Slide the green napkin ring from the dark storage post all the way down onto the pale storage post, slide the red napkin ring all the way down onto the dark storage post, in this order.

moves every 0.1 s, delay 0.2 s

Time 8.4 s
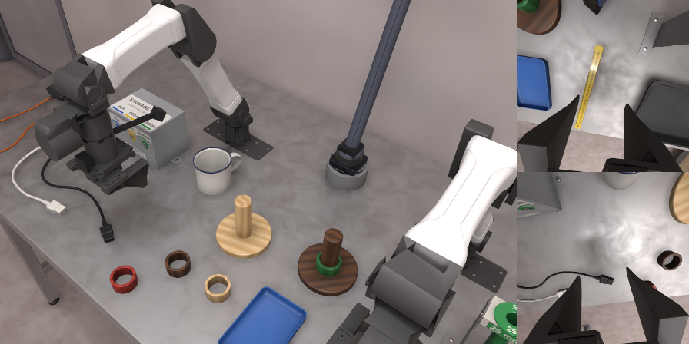C543 R434665423502600500577499436075 L547667329499600501577501436075

hold
R506497498500502499500
R515492495501506498500
R529487490501511496500
R543481483501516496500
R560478477500520495500
R573479475500523493500
R581479475499525492500
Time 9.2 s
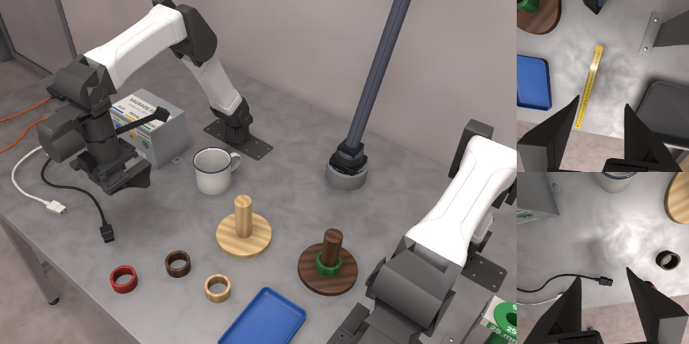C543 R441663420504600502572498430075 L547667329499600501577501436075

R584478476498526491500
R584476475496526489500
R582473472495525488500
R580475467496525486500
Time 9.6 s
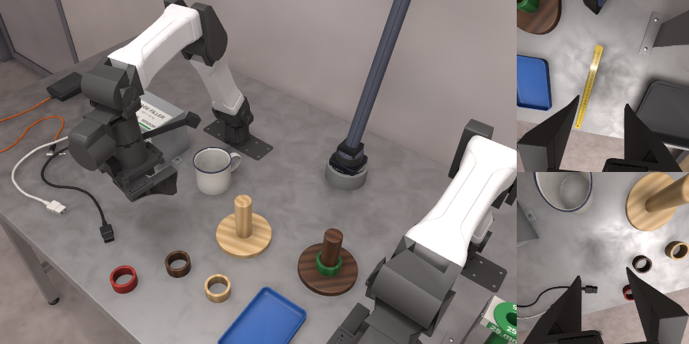C543 R458660414508600499562494421075 L547667329499600501577501436075

R580480465499525484500
R581483465502525482500
R582484466505525480500
R584487467508525479500
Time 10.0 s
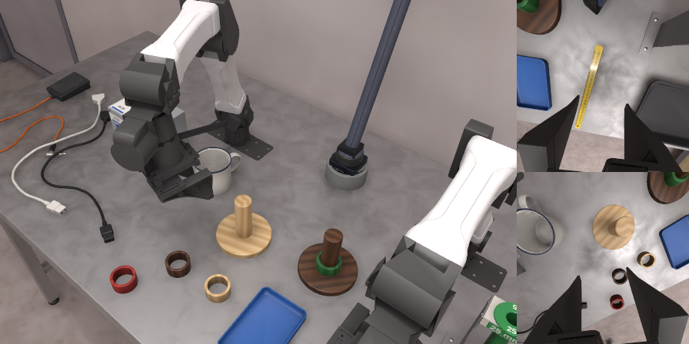C543 R478656406517598495547487413075 L547667329499600501577501436075

R585493469512525478500
R585497469516525479500
R584498469517525480500
R582497466518525481500
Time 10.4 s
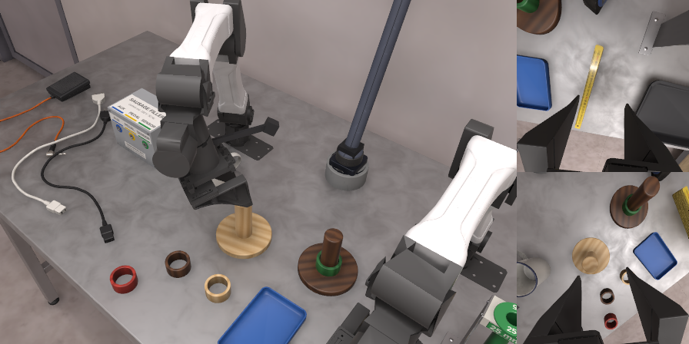C543 R501653398532595495528486405075 L547667329499600501577501436075

R580497465518525482500
R577499463514524483500
R573504460509522484500
R561504468
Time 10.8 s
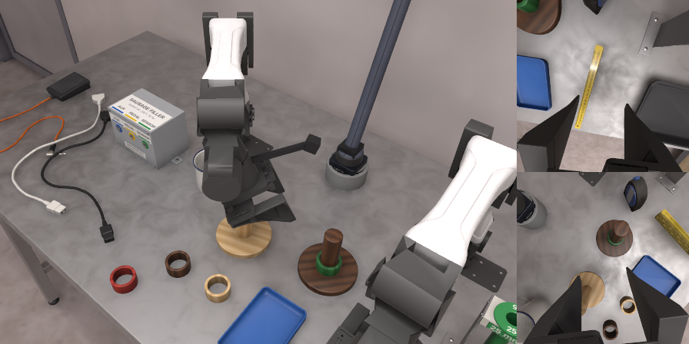C543 R522652390545590501510496401075 L547667329499600501577501436075

R544502481501511491500
R528499490499506494500
R515498496
hold
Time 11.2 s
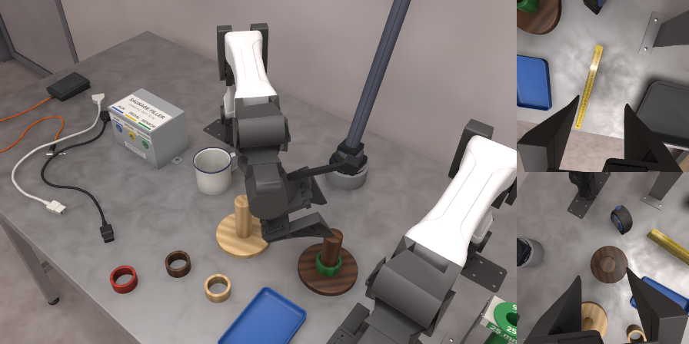C543 R535653385551586499499499400075 L547667329499600501577501436075

hold
hold
hold
hold
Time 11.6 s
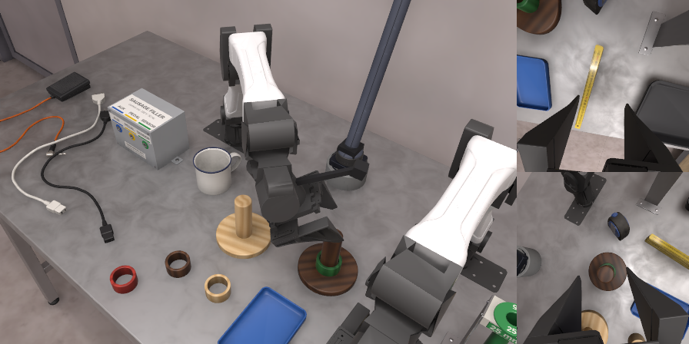C543 R537654384552585498498499400075 L547667329499600501577501436075

R504505498
R505516495
R505529492499500498500
R505539491
R505548491498500498500
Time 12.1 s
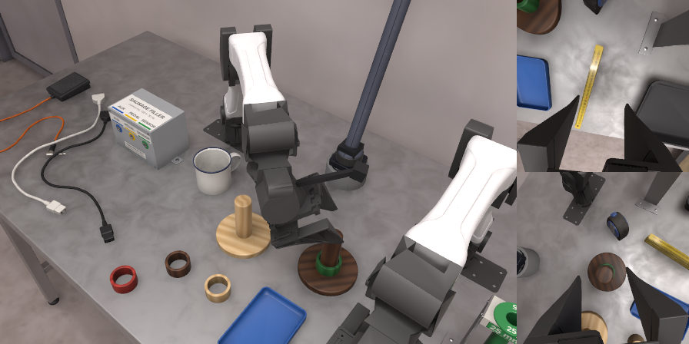C543 R537657384552585498498499400075 L547667329499600501577501436075

R505555492
R504561495500500498500
R504563497
R503557496
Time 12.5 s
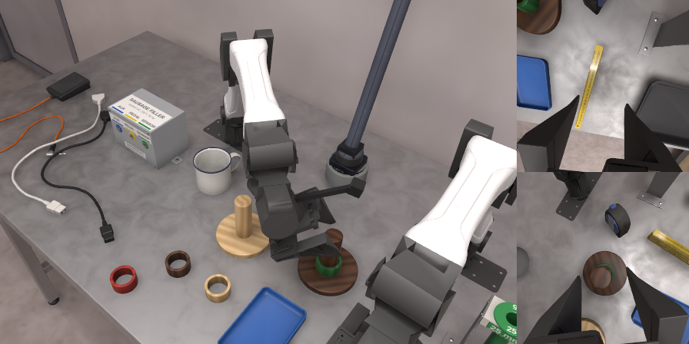C543 R537668383552585498498499400075 L547667329499600501577501436075

R503549496
R503539499500500498500
R503531502502500499500
R503522503
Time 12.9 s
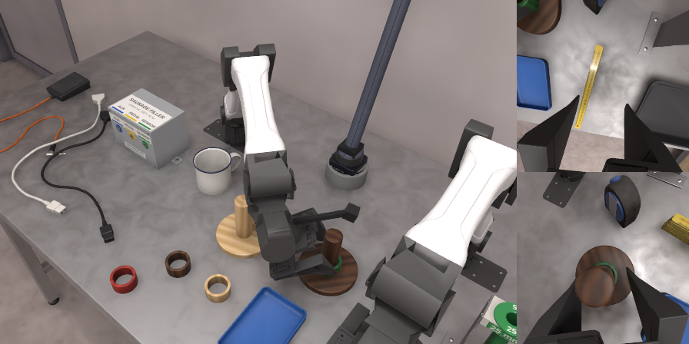C543 R537682384552585499498500400075 L547667329499600501577501436075

hold
hold
R502511503
hold
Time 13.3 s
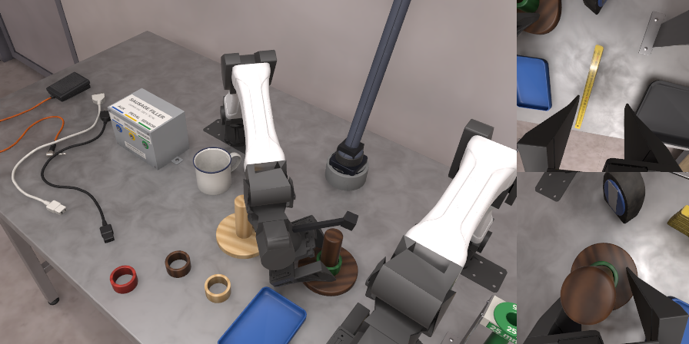C543 R537684384552585499498500400075 L547667329499600501577501436075

hold
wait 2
R502510503503500499469
hold
hold
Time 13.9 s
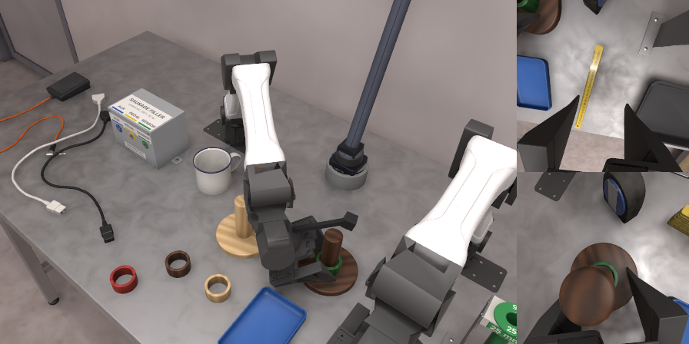C543 R537684384552585499498500400053 L547667329499600501577501436075

hold
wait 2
R502509503503500499490
hold
hold
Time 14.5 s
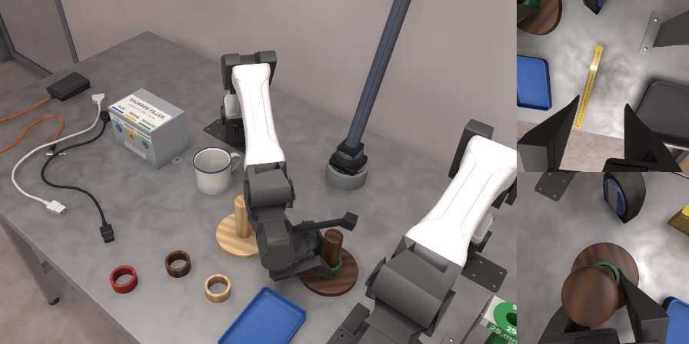C543 R537684384552585499498500400049 L547667329499600501577501436075

hold
R502506503
R502491503502500499500
R503474503501500499500
R503460505502500499500
R503448506
R503438505501500499500
R503432505
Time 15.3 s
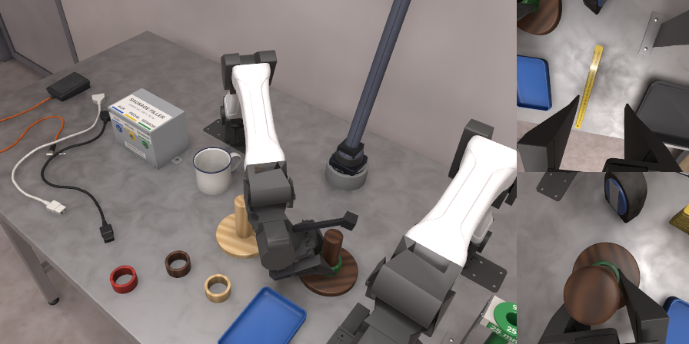C543 R537683384552586501498502400049 L547667329499600501577501436075

R503431506
R503435507
R503444507503500499500
R500452508504500499500
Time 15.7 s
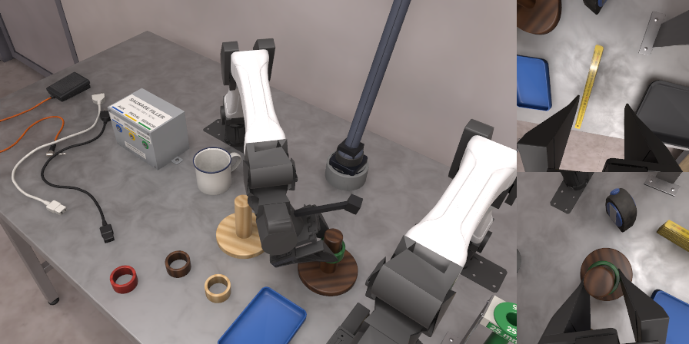C543 R537669384552585500498501400049 L547667329499600501577501436075

R487454514502501499500
R471458522499503499500
R454466528496506499500
R441470531493508498500
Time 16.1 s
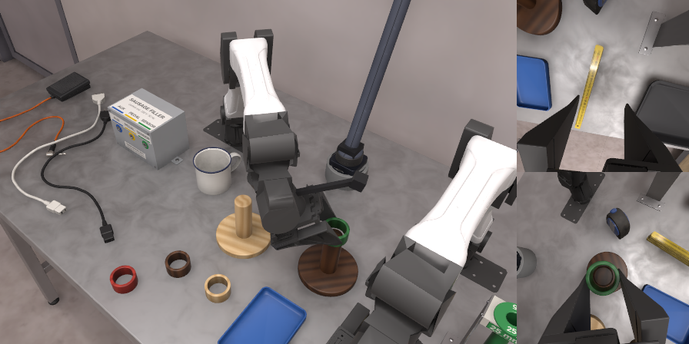C543 R536657384552586500497501400049 L547667329499600501577501436075

R432476535492510498500
R432484537494510499500
R436492540497509498500
R438495543499509498500
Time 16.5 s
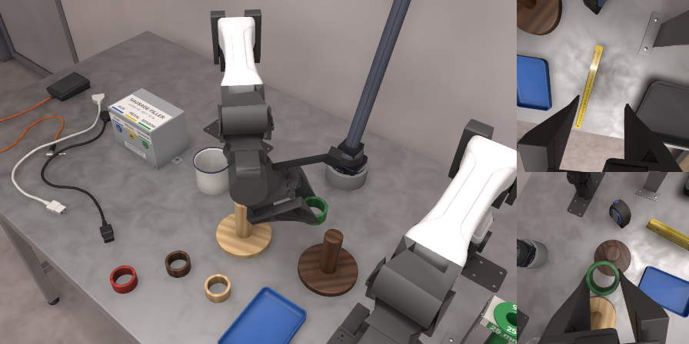C543 R521651392551586494488500401049 L547667329499600501577501436075

R441496539498508499500
R445497533496508499500
R458501524496506500500
R473506516497504500500
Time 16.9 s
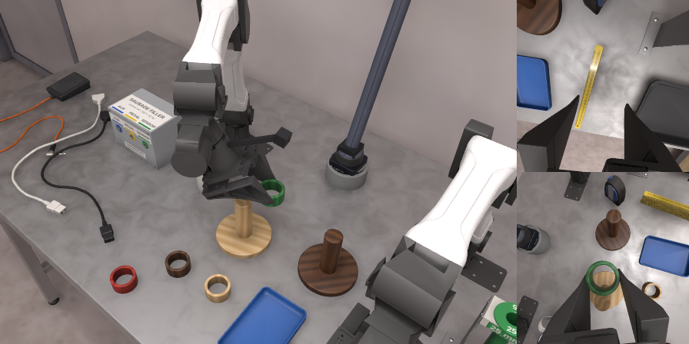C543 R503651401550586488477499403049 L547667329499600501577501436075

R486507509497502499500
hold
hold
R500497500
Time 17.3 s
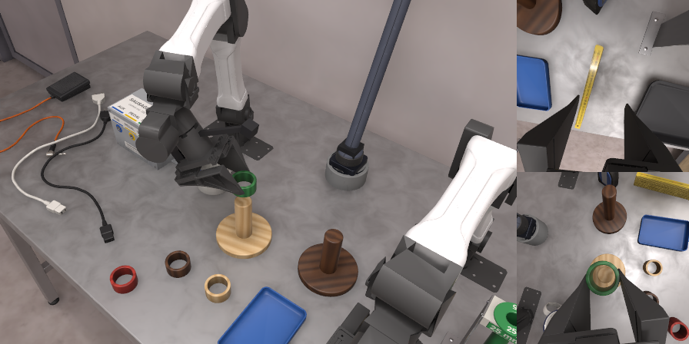C543 R494653406549586485471500404049 L547667329499600501577501436075

hold
hold
hold
R500499499
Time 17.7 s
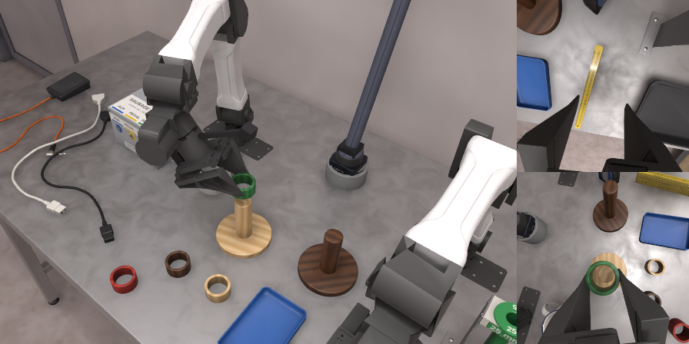C543 R493653406549586484471499404049 L547667329499600501577501436075

R499503497496500500500
R498506496495500500500
R498509496
R498511496495500500500
R497513495494500500500
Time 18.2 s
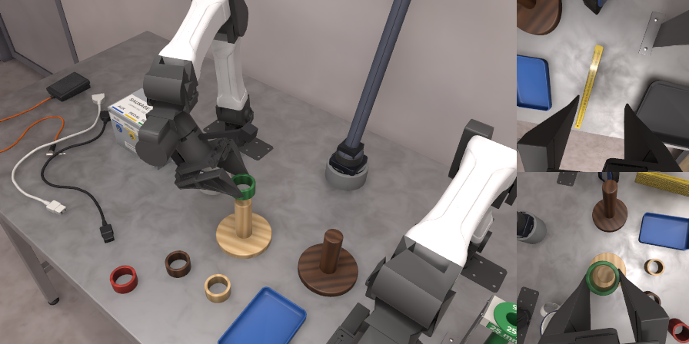C543 R493655406548586484471498404049 L547667329499600501577501436075

R497515494493500501500
R497515492
R499515496495500500500
R500513500497500500500
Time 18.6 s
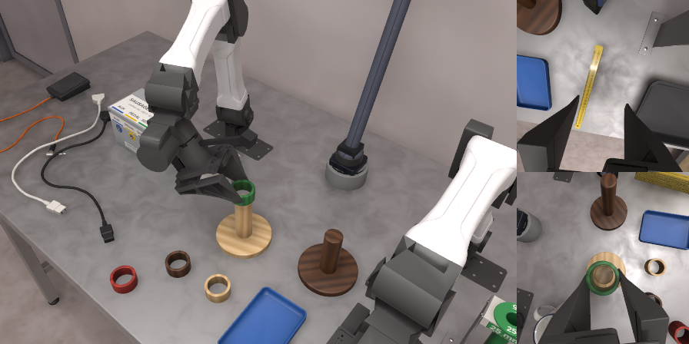C543 R493659405548586482471496404049 L547667329499600501577501436075

R500510501
R500507501498500500500
hold
hold
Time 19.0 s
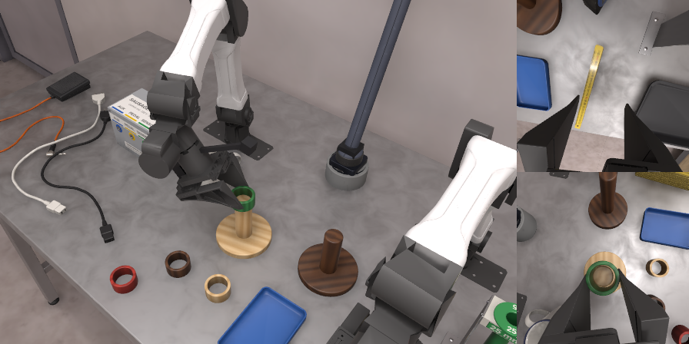C543 R493663405548586482471496404049 L547667329499600501577501436075

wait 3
R499508499500500499500
R498518497502499499500
R501529495
R503541494502498499500
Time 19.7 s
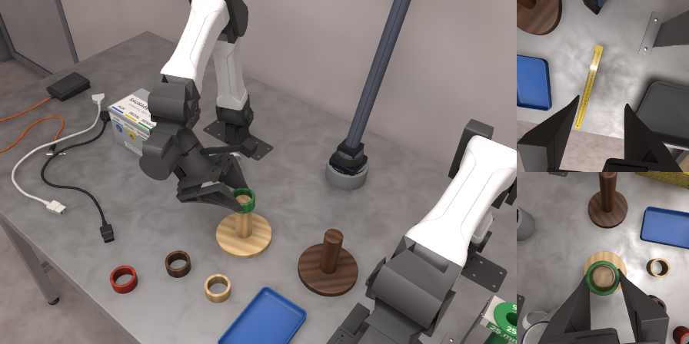C543 R493663405548586481471495404049 L547667329499600501577501436075

R504551494501498499500
R503553495
R502551495497498500500
R501546495
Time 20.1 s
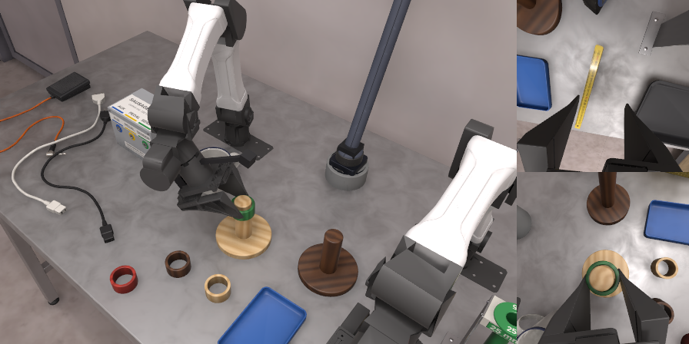C543 R494673405549586485472499404049 L547667329499600501577501436075

R502538499498498500500
R503530503500498499500
R504521504501498499500
hold
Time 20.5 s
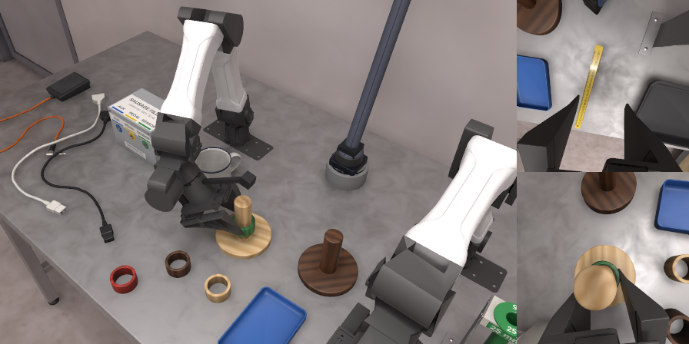C543 R494684405549586485472499404049 L547667329499600501577501436075

R503509503501499499500
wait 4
R503509503501499499526
hold
hold
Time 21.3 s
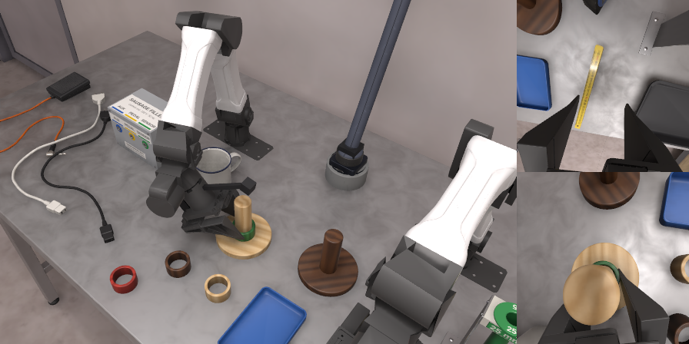C543 R494685405550586485472500404049 L547667329499600501577501436075

hold
R503507503
hold
hold
R496495502500499500500
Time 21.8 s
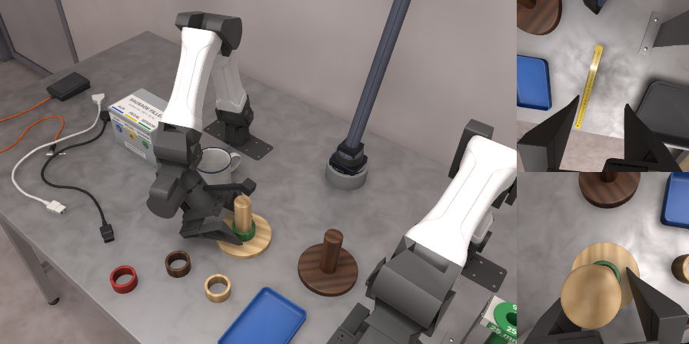C543 R494686406550586485472500404075 L547667329499600501577501436075

R489485502499498501500
R481478505
R473473508500498502500
R463472505500501502500
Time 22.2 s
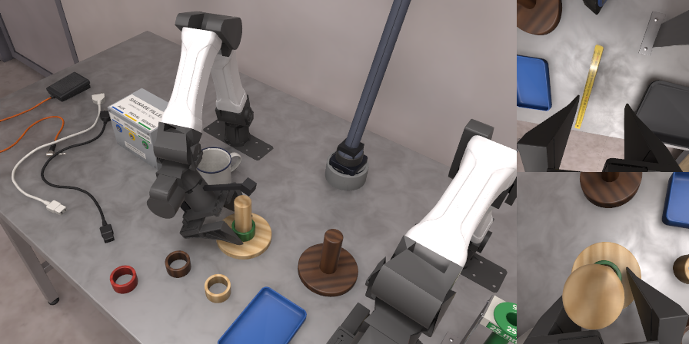C543 R493685406550586486473501404075 L547667329499600501577501436075

R457476503502504501500
R452479495503510501500
R448483484503517501500
R446490475502521502500
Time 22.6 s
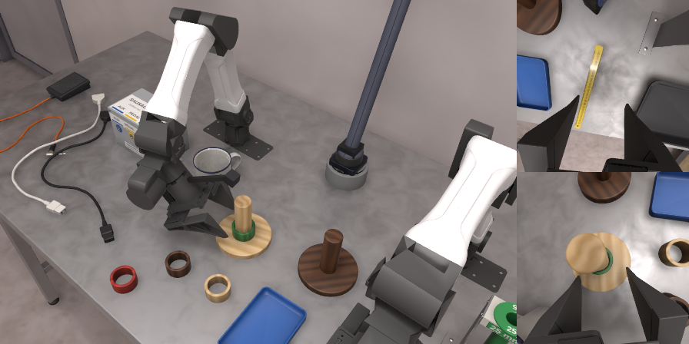C543 R483679406549586484469500405075 L547667329499600501577501436075

R445496469502523502500
R446500466502525502500
R445500465502526502500
R445499465502526502500
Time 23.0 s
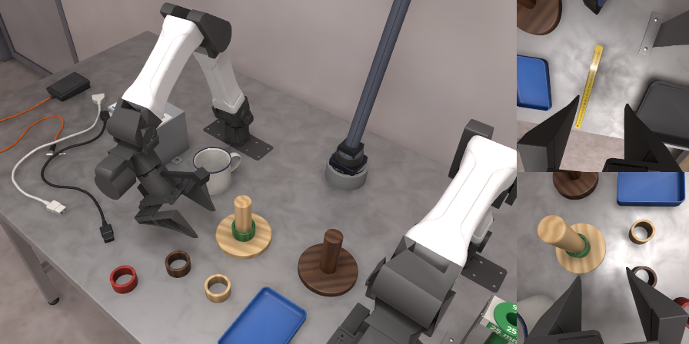C543 R468675398544586474451499413075 L547667329499600501577501436075

R445499465502526502500
R445499465503526502500
R445499466503527501500
R445500467503527501500
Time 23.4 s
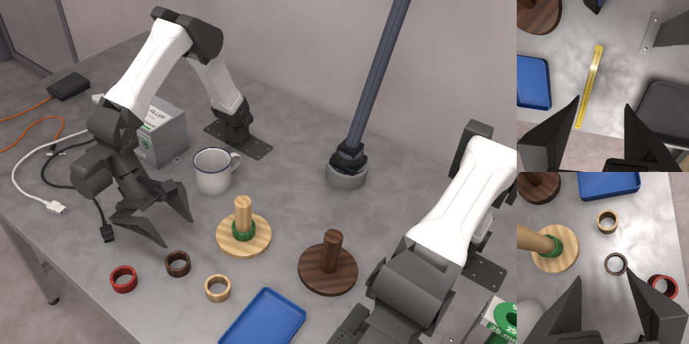C543 R456674390537587467435499424075 L547667329499600501577501436075

R445501467503527501500
R445501468502526501500
R445501468501525502500
R448505469500522503500
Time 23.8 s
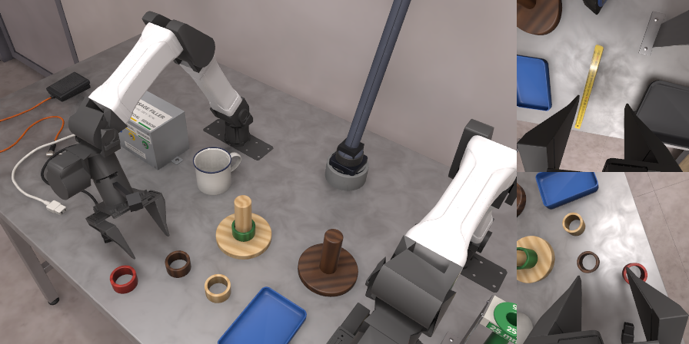C543 R445673383530587462422499437075 L547667329499600501577501436075

R455510472499518503500
R469521484502513501500
R484530497505509498500
R493530504506506497500
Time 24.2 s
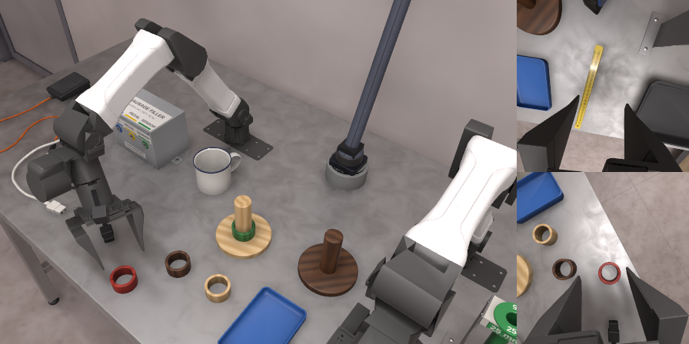C543 R435673376523587457414498450075 L547667329499600501577501436075

hold
hold
hold
hold
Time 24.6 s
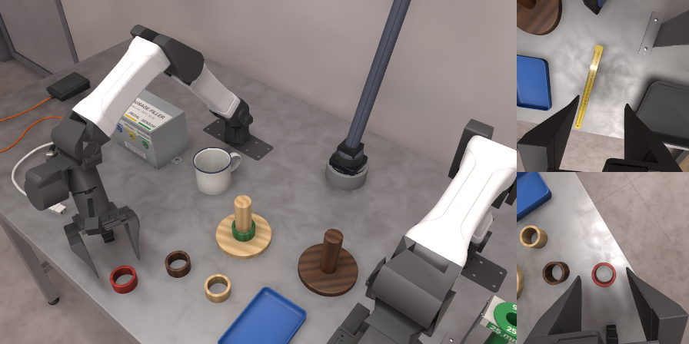C543 R434677376523588459412501452075 L547667329499600501577501436075

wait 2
R494517501502502500500
R493521500501502501500
R493531500
R494540501501502501500
R494545501
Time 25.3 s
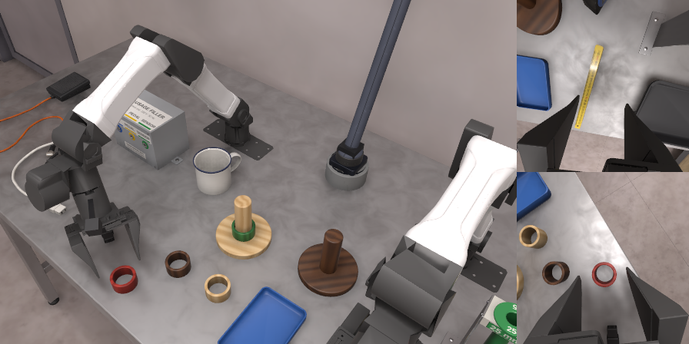C543 R434678376523588458412500452075 L547667329499600501577501436075

R495545502
R496539503502502500500
R497532505503502499500
R497524505
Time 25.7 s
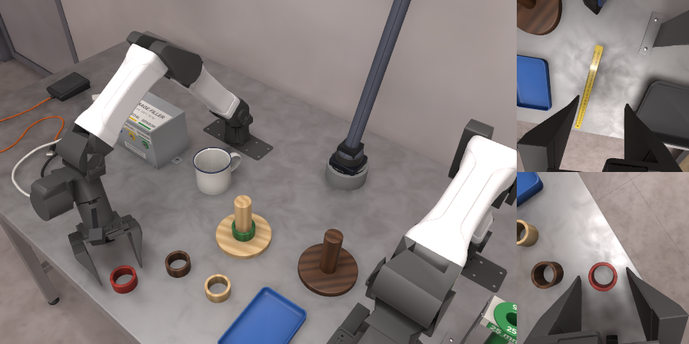C543 R434686376523588458412501452075 L547667329499600501577501436075

hold
hold
hold
hold
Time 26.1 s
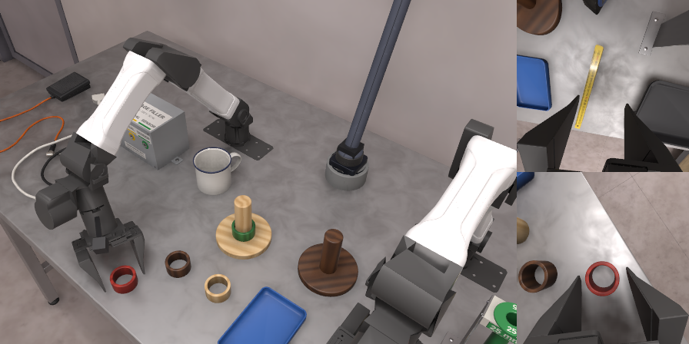C543 R434689377523588459412501452075 L547667329499600501577501436075

R497514504
hold
hold
R497514504503502499469
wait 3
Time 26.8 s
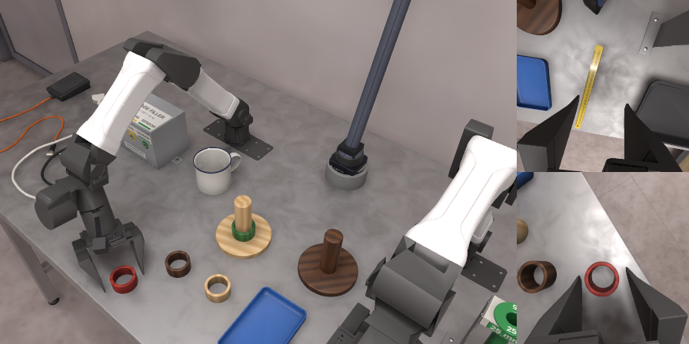C543 R434689377523588458412501453049 L547667329499600501577501436075

R497504504502502500500
R496485503
R505468502500498500490
R521453501499493500500
R542447502498487500500
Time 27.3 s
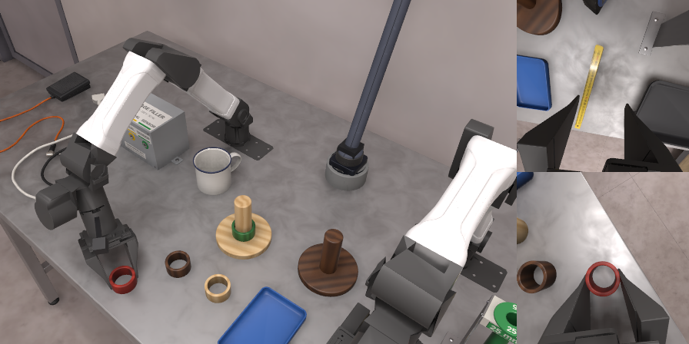C543 R434689377523588459412501453049 L547667329499600501577501436075

R562449506498481500500
R580455509498477499500
R590464511499475498500
R594475516502475496500
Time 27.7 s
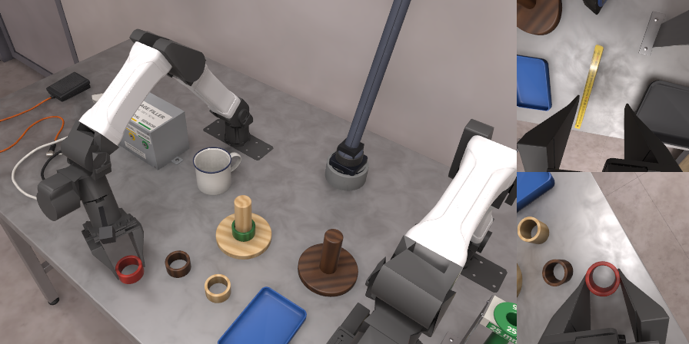C543 R443678377526588461417500444049 L547667329499600501577501436075

R591479518503476496500
R586474515501477498500
R583462509498477499500
R581456507496478500500
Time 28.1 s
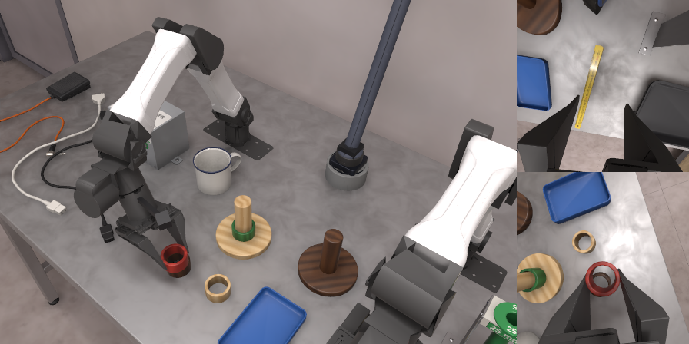C543 R467673379536588469431503428049 L547667329499600501577501436075

R581456507496478499500
R581462508498478499500
R581470507501477498500
R582475508502477498500
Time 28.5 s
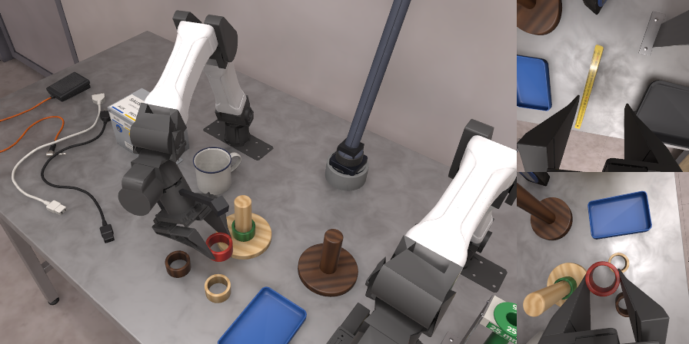C543 R488666380541588476446502416049 L547667329499600501577501436075

R582477511503477498500
R582479512504477498500
R582481514505478498500
R579482512504478499500
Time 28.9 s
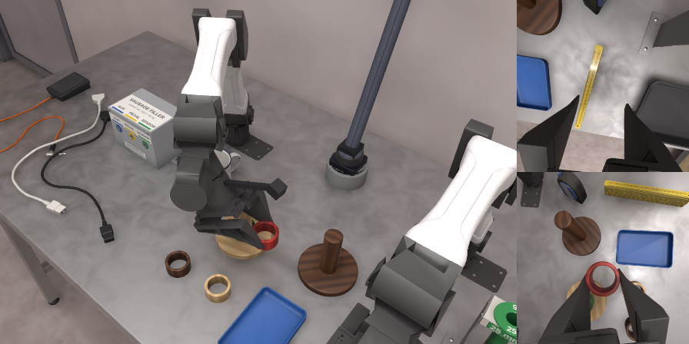C543 R510658381545588484465500406049 L547667329499600501577501436075

R575481508501479499500
R563488505500482499500
R546504504501487499500
R528516505
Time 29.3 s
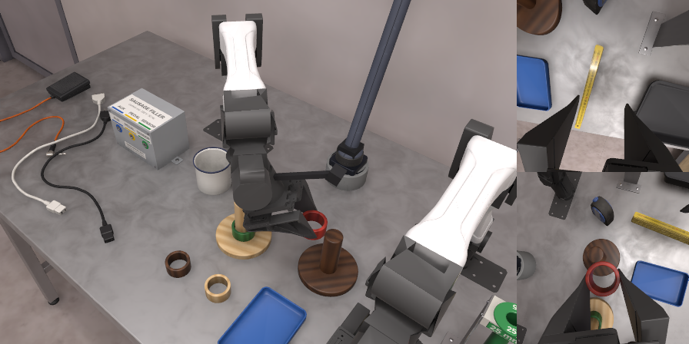C543 R531652382547588492483500401049 L547667329499600501577501436075

R514521505
hold
R503514501503498499500
hold
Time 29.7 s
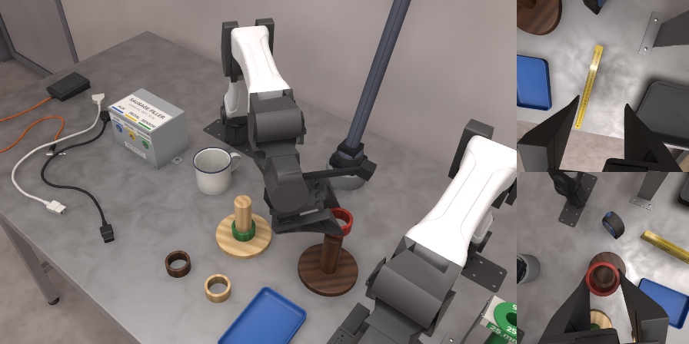C543 R537654384548588496489501401049 L547667329499600501577501436075

hold
hold
R503507499
hold
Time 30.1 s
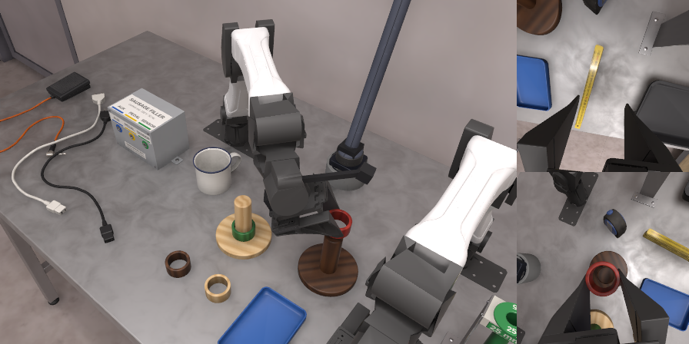C543 R537655384547588497490502401049 L547667329499600501577501436075

hold
R499508497501500499500
R495512495501501499500
R494515494
R494518493500501499500
R495522492499501499500
R496525491
R498526495500500499500
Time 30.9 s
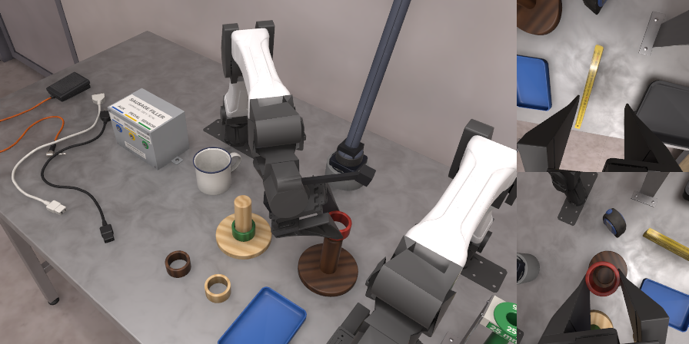C543 R536657383547588496489502401049 L547667329499600501577501436075

R499525499502500499500
R499522501
hold
hold
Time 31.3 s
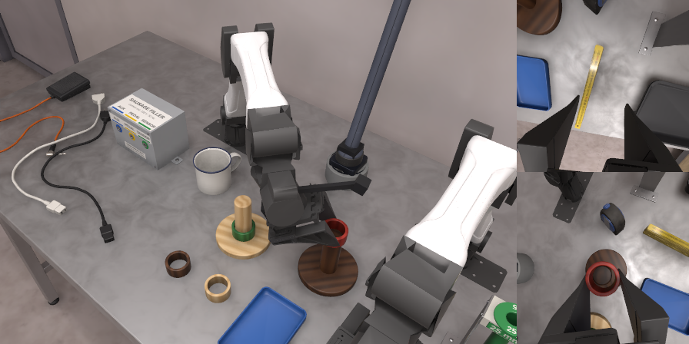C543 R536661383548587497488503401049 L547667329499600501577501436075

hold
hold
hold
hold
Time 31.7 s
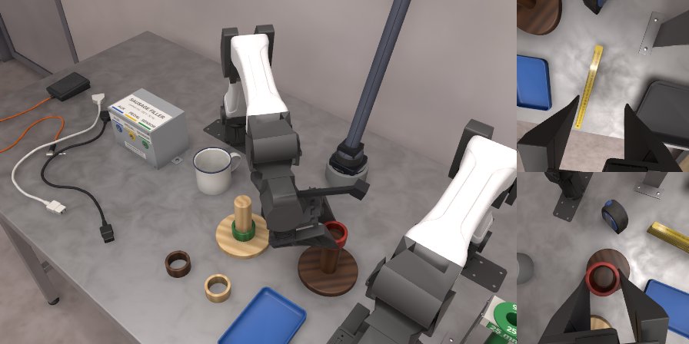C543 R536663383548587497488503401049 L547667329499600501577501436075

R501514497500499500500
R505520496498498500500
R506531495497498500500
R507542495
R505550495
R504555496
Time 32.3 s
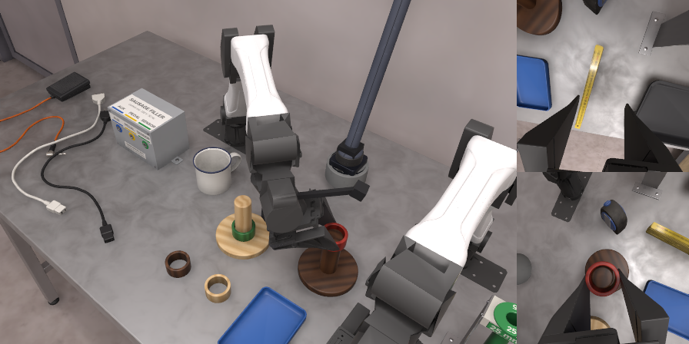C543 R537665383549587496489502401049 L547667329499600501577501436075

R503554496
R502551497
R502543500499499500500
R502535503501499500500
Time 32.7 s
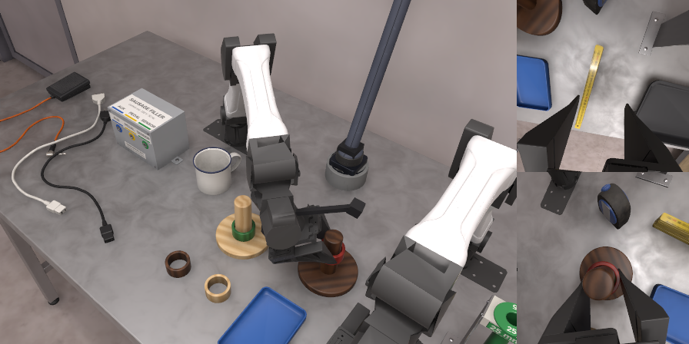C543 R537677383548587497489503401049 L547667329499600501577501436075

R502525504
R502518503
hold
hold
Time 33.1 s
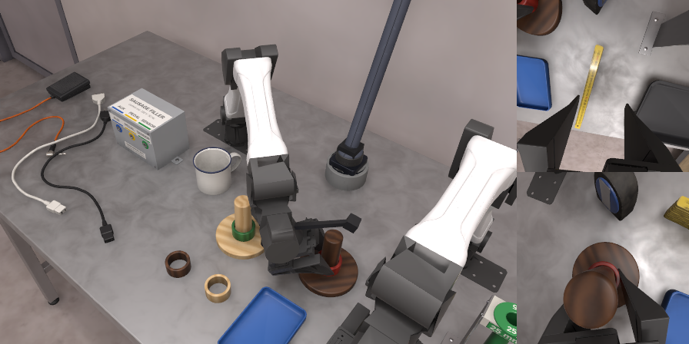C543 R537684384548587497489503401049 L547667329499600501577501436075

R501512503502499501500
hold
hold
R501512503502499501526
hold
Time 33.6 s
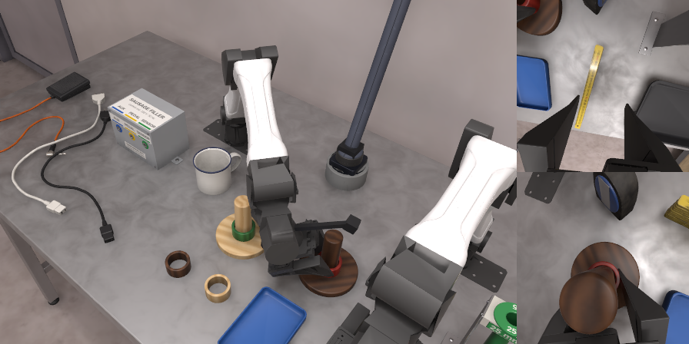C543 R537685384549587497489502401050 L547667329499600501577501436075

hold
hold
R501507503
R498492503501499500500
R493473503
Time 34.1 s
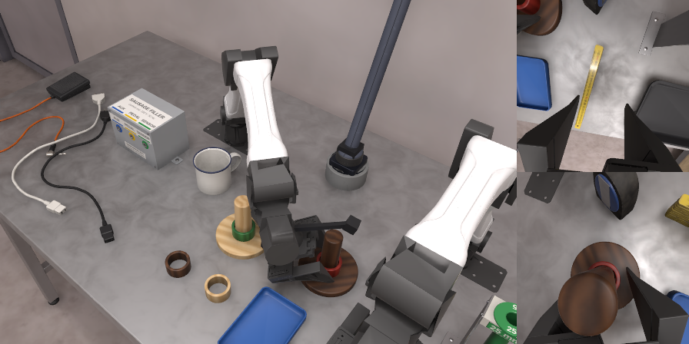C543 R537685384549587497489502401075 L547667329499600501577501436075

R488456506501499499500
R482438509501498498500
R474423508
R466414510
R461416513499497497500
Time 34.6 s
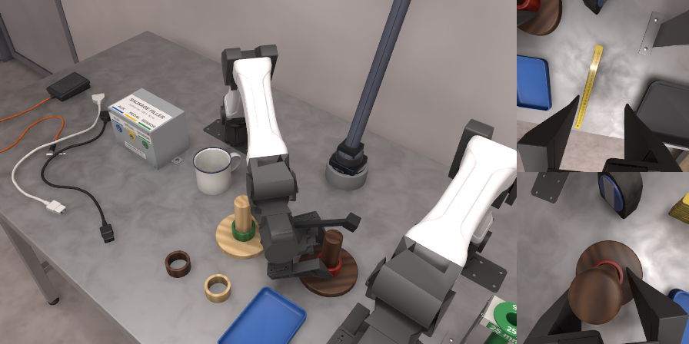C543 R534678385548588499489505401075 L547667329499600501577501436075

R460426515
R465447510501498498500
R473466503500500498500
R483480501
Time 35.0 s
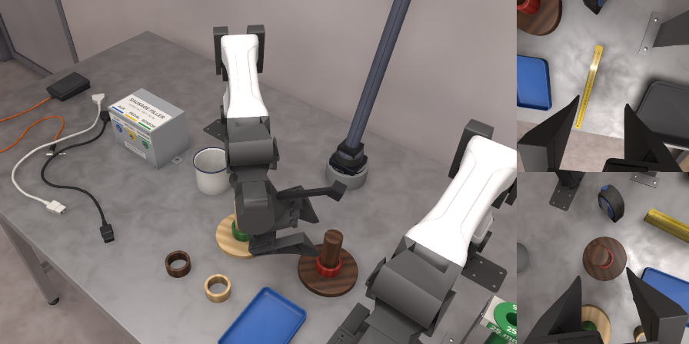C543 R523659384549587496489501401075 L547667329499600501577501436075

R492489500
hold
hold
R500496499
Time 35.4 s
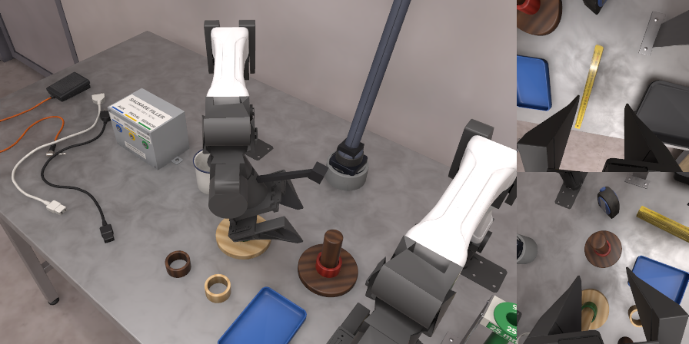C543 R519655384549587495488501401075 L547667329499600501577501436075

hold
hold
hold
hold
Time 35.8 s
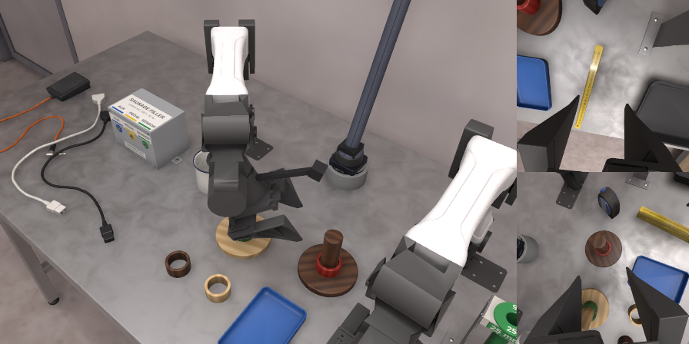C543 R519654384549587496488501401075 L547667329499600501577501436075

hold
hold
hold
hold
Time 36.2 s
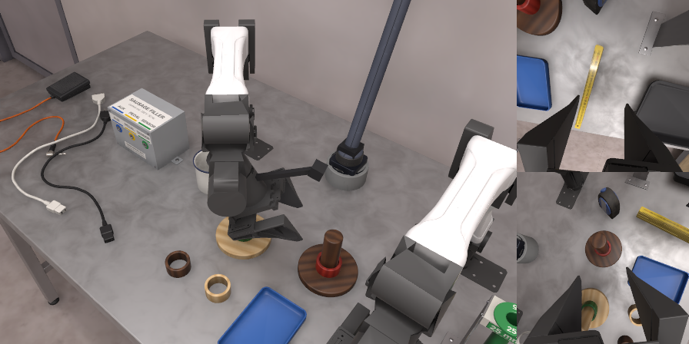C543 R519654384549587496488501401075 L547667329499600501577501436075

done
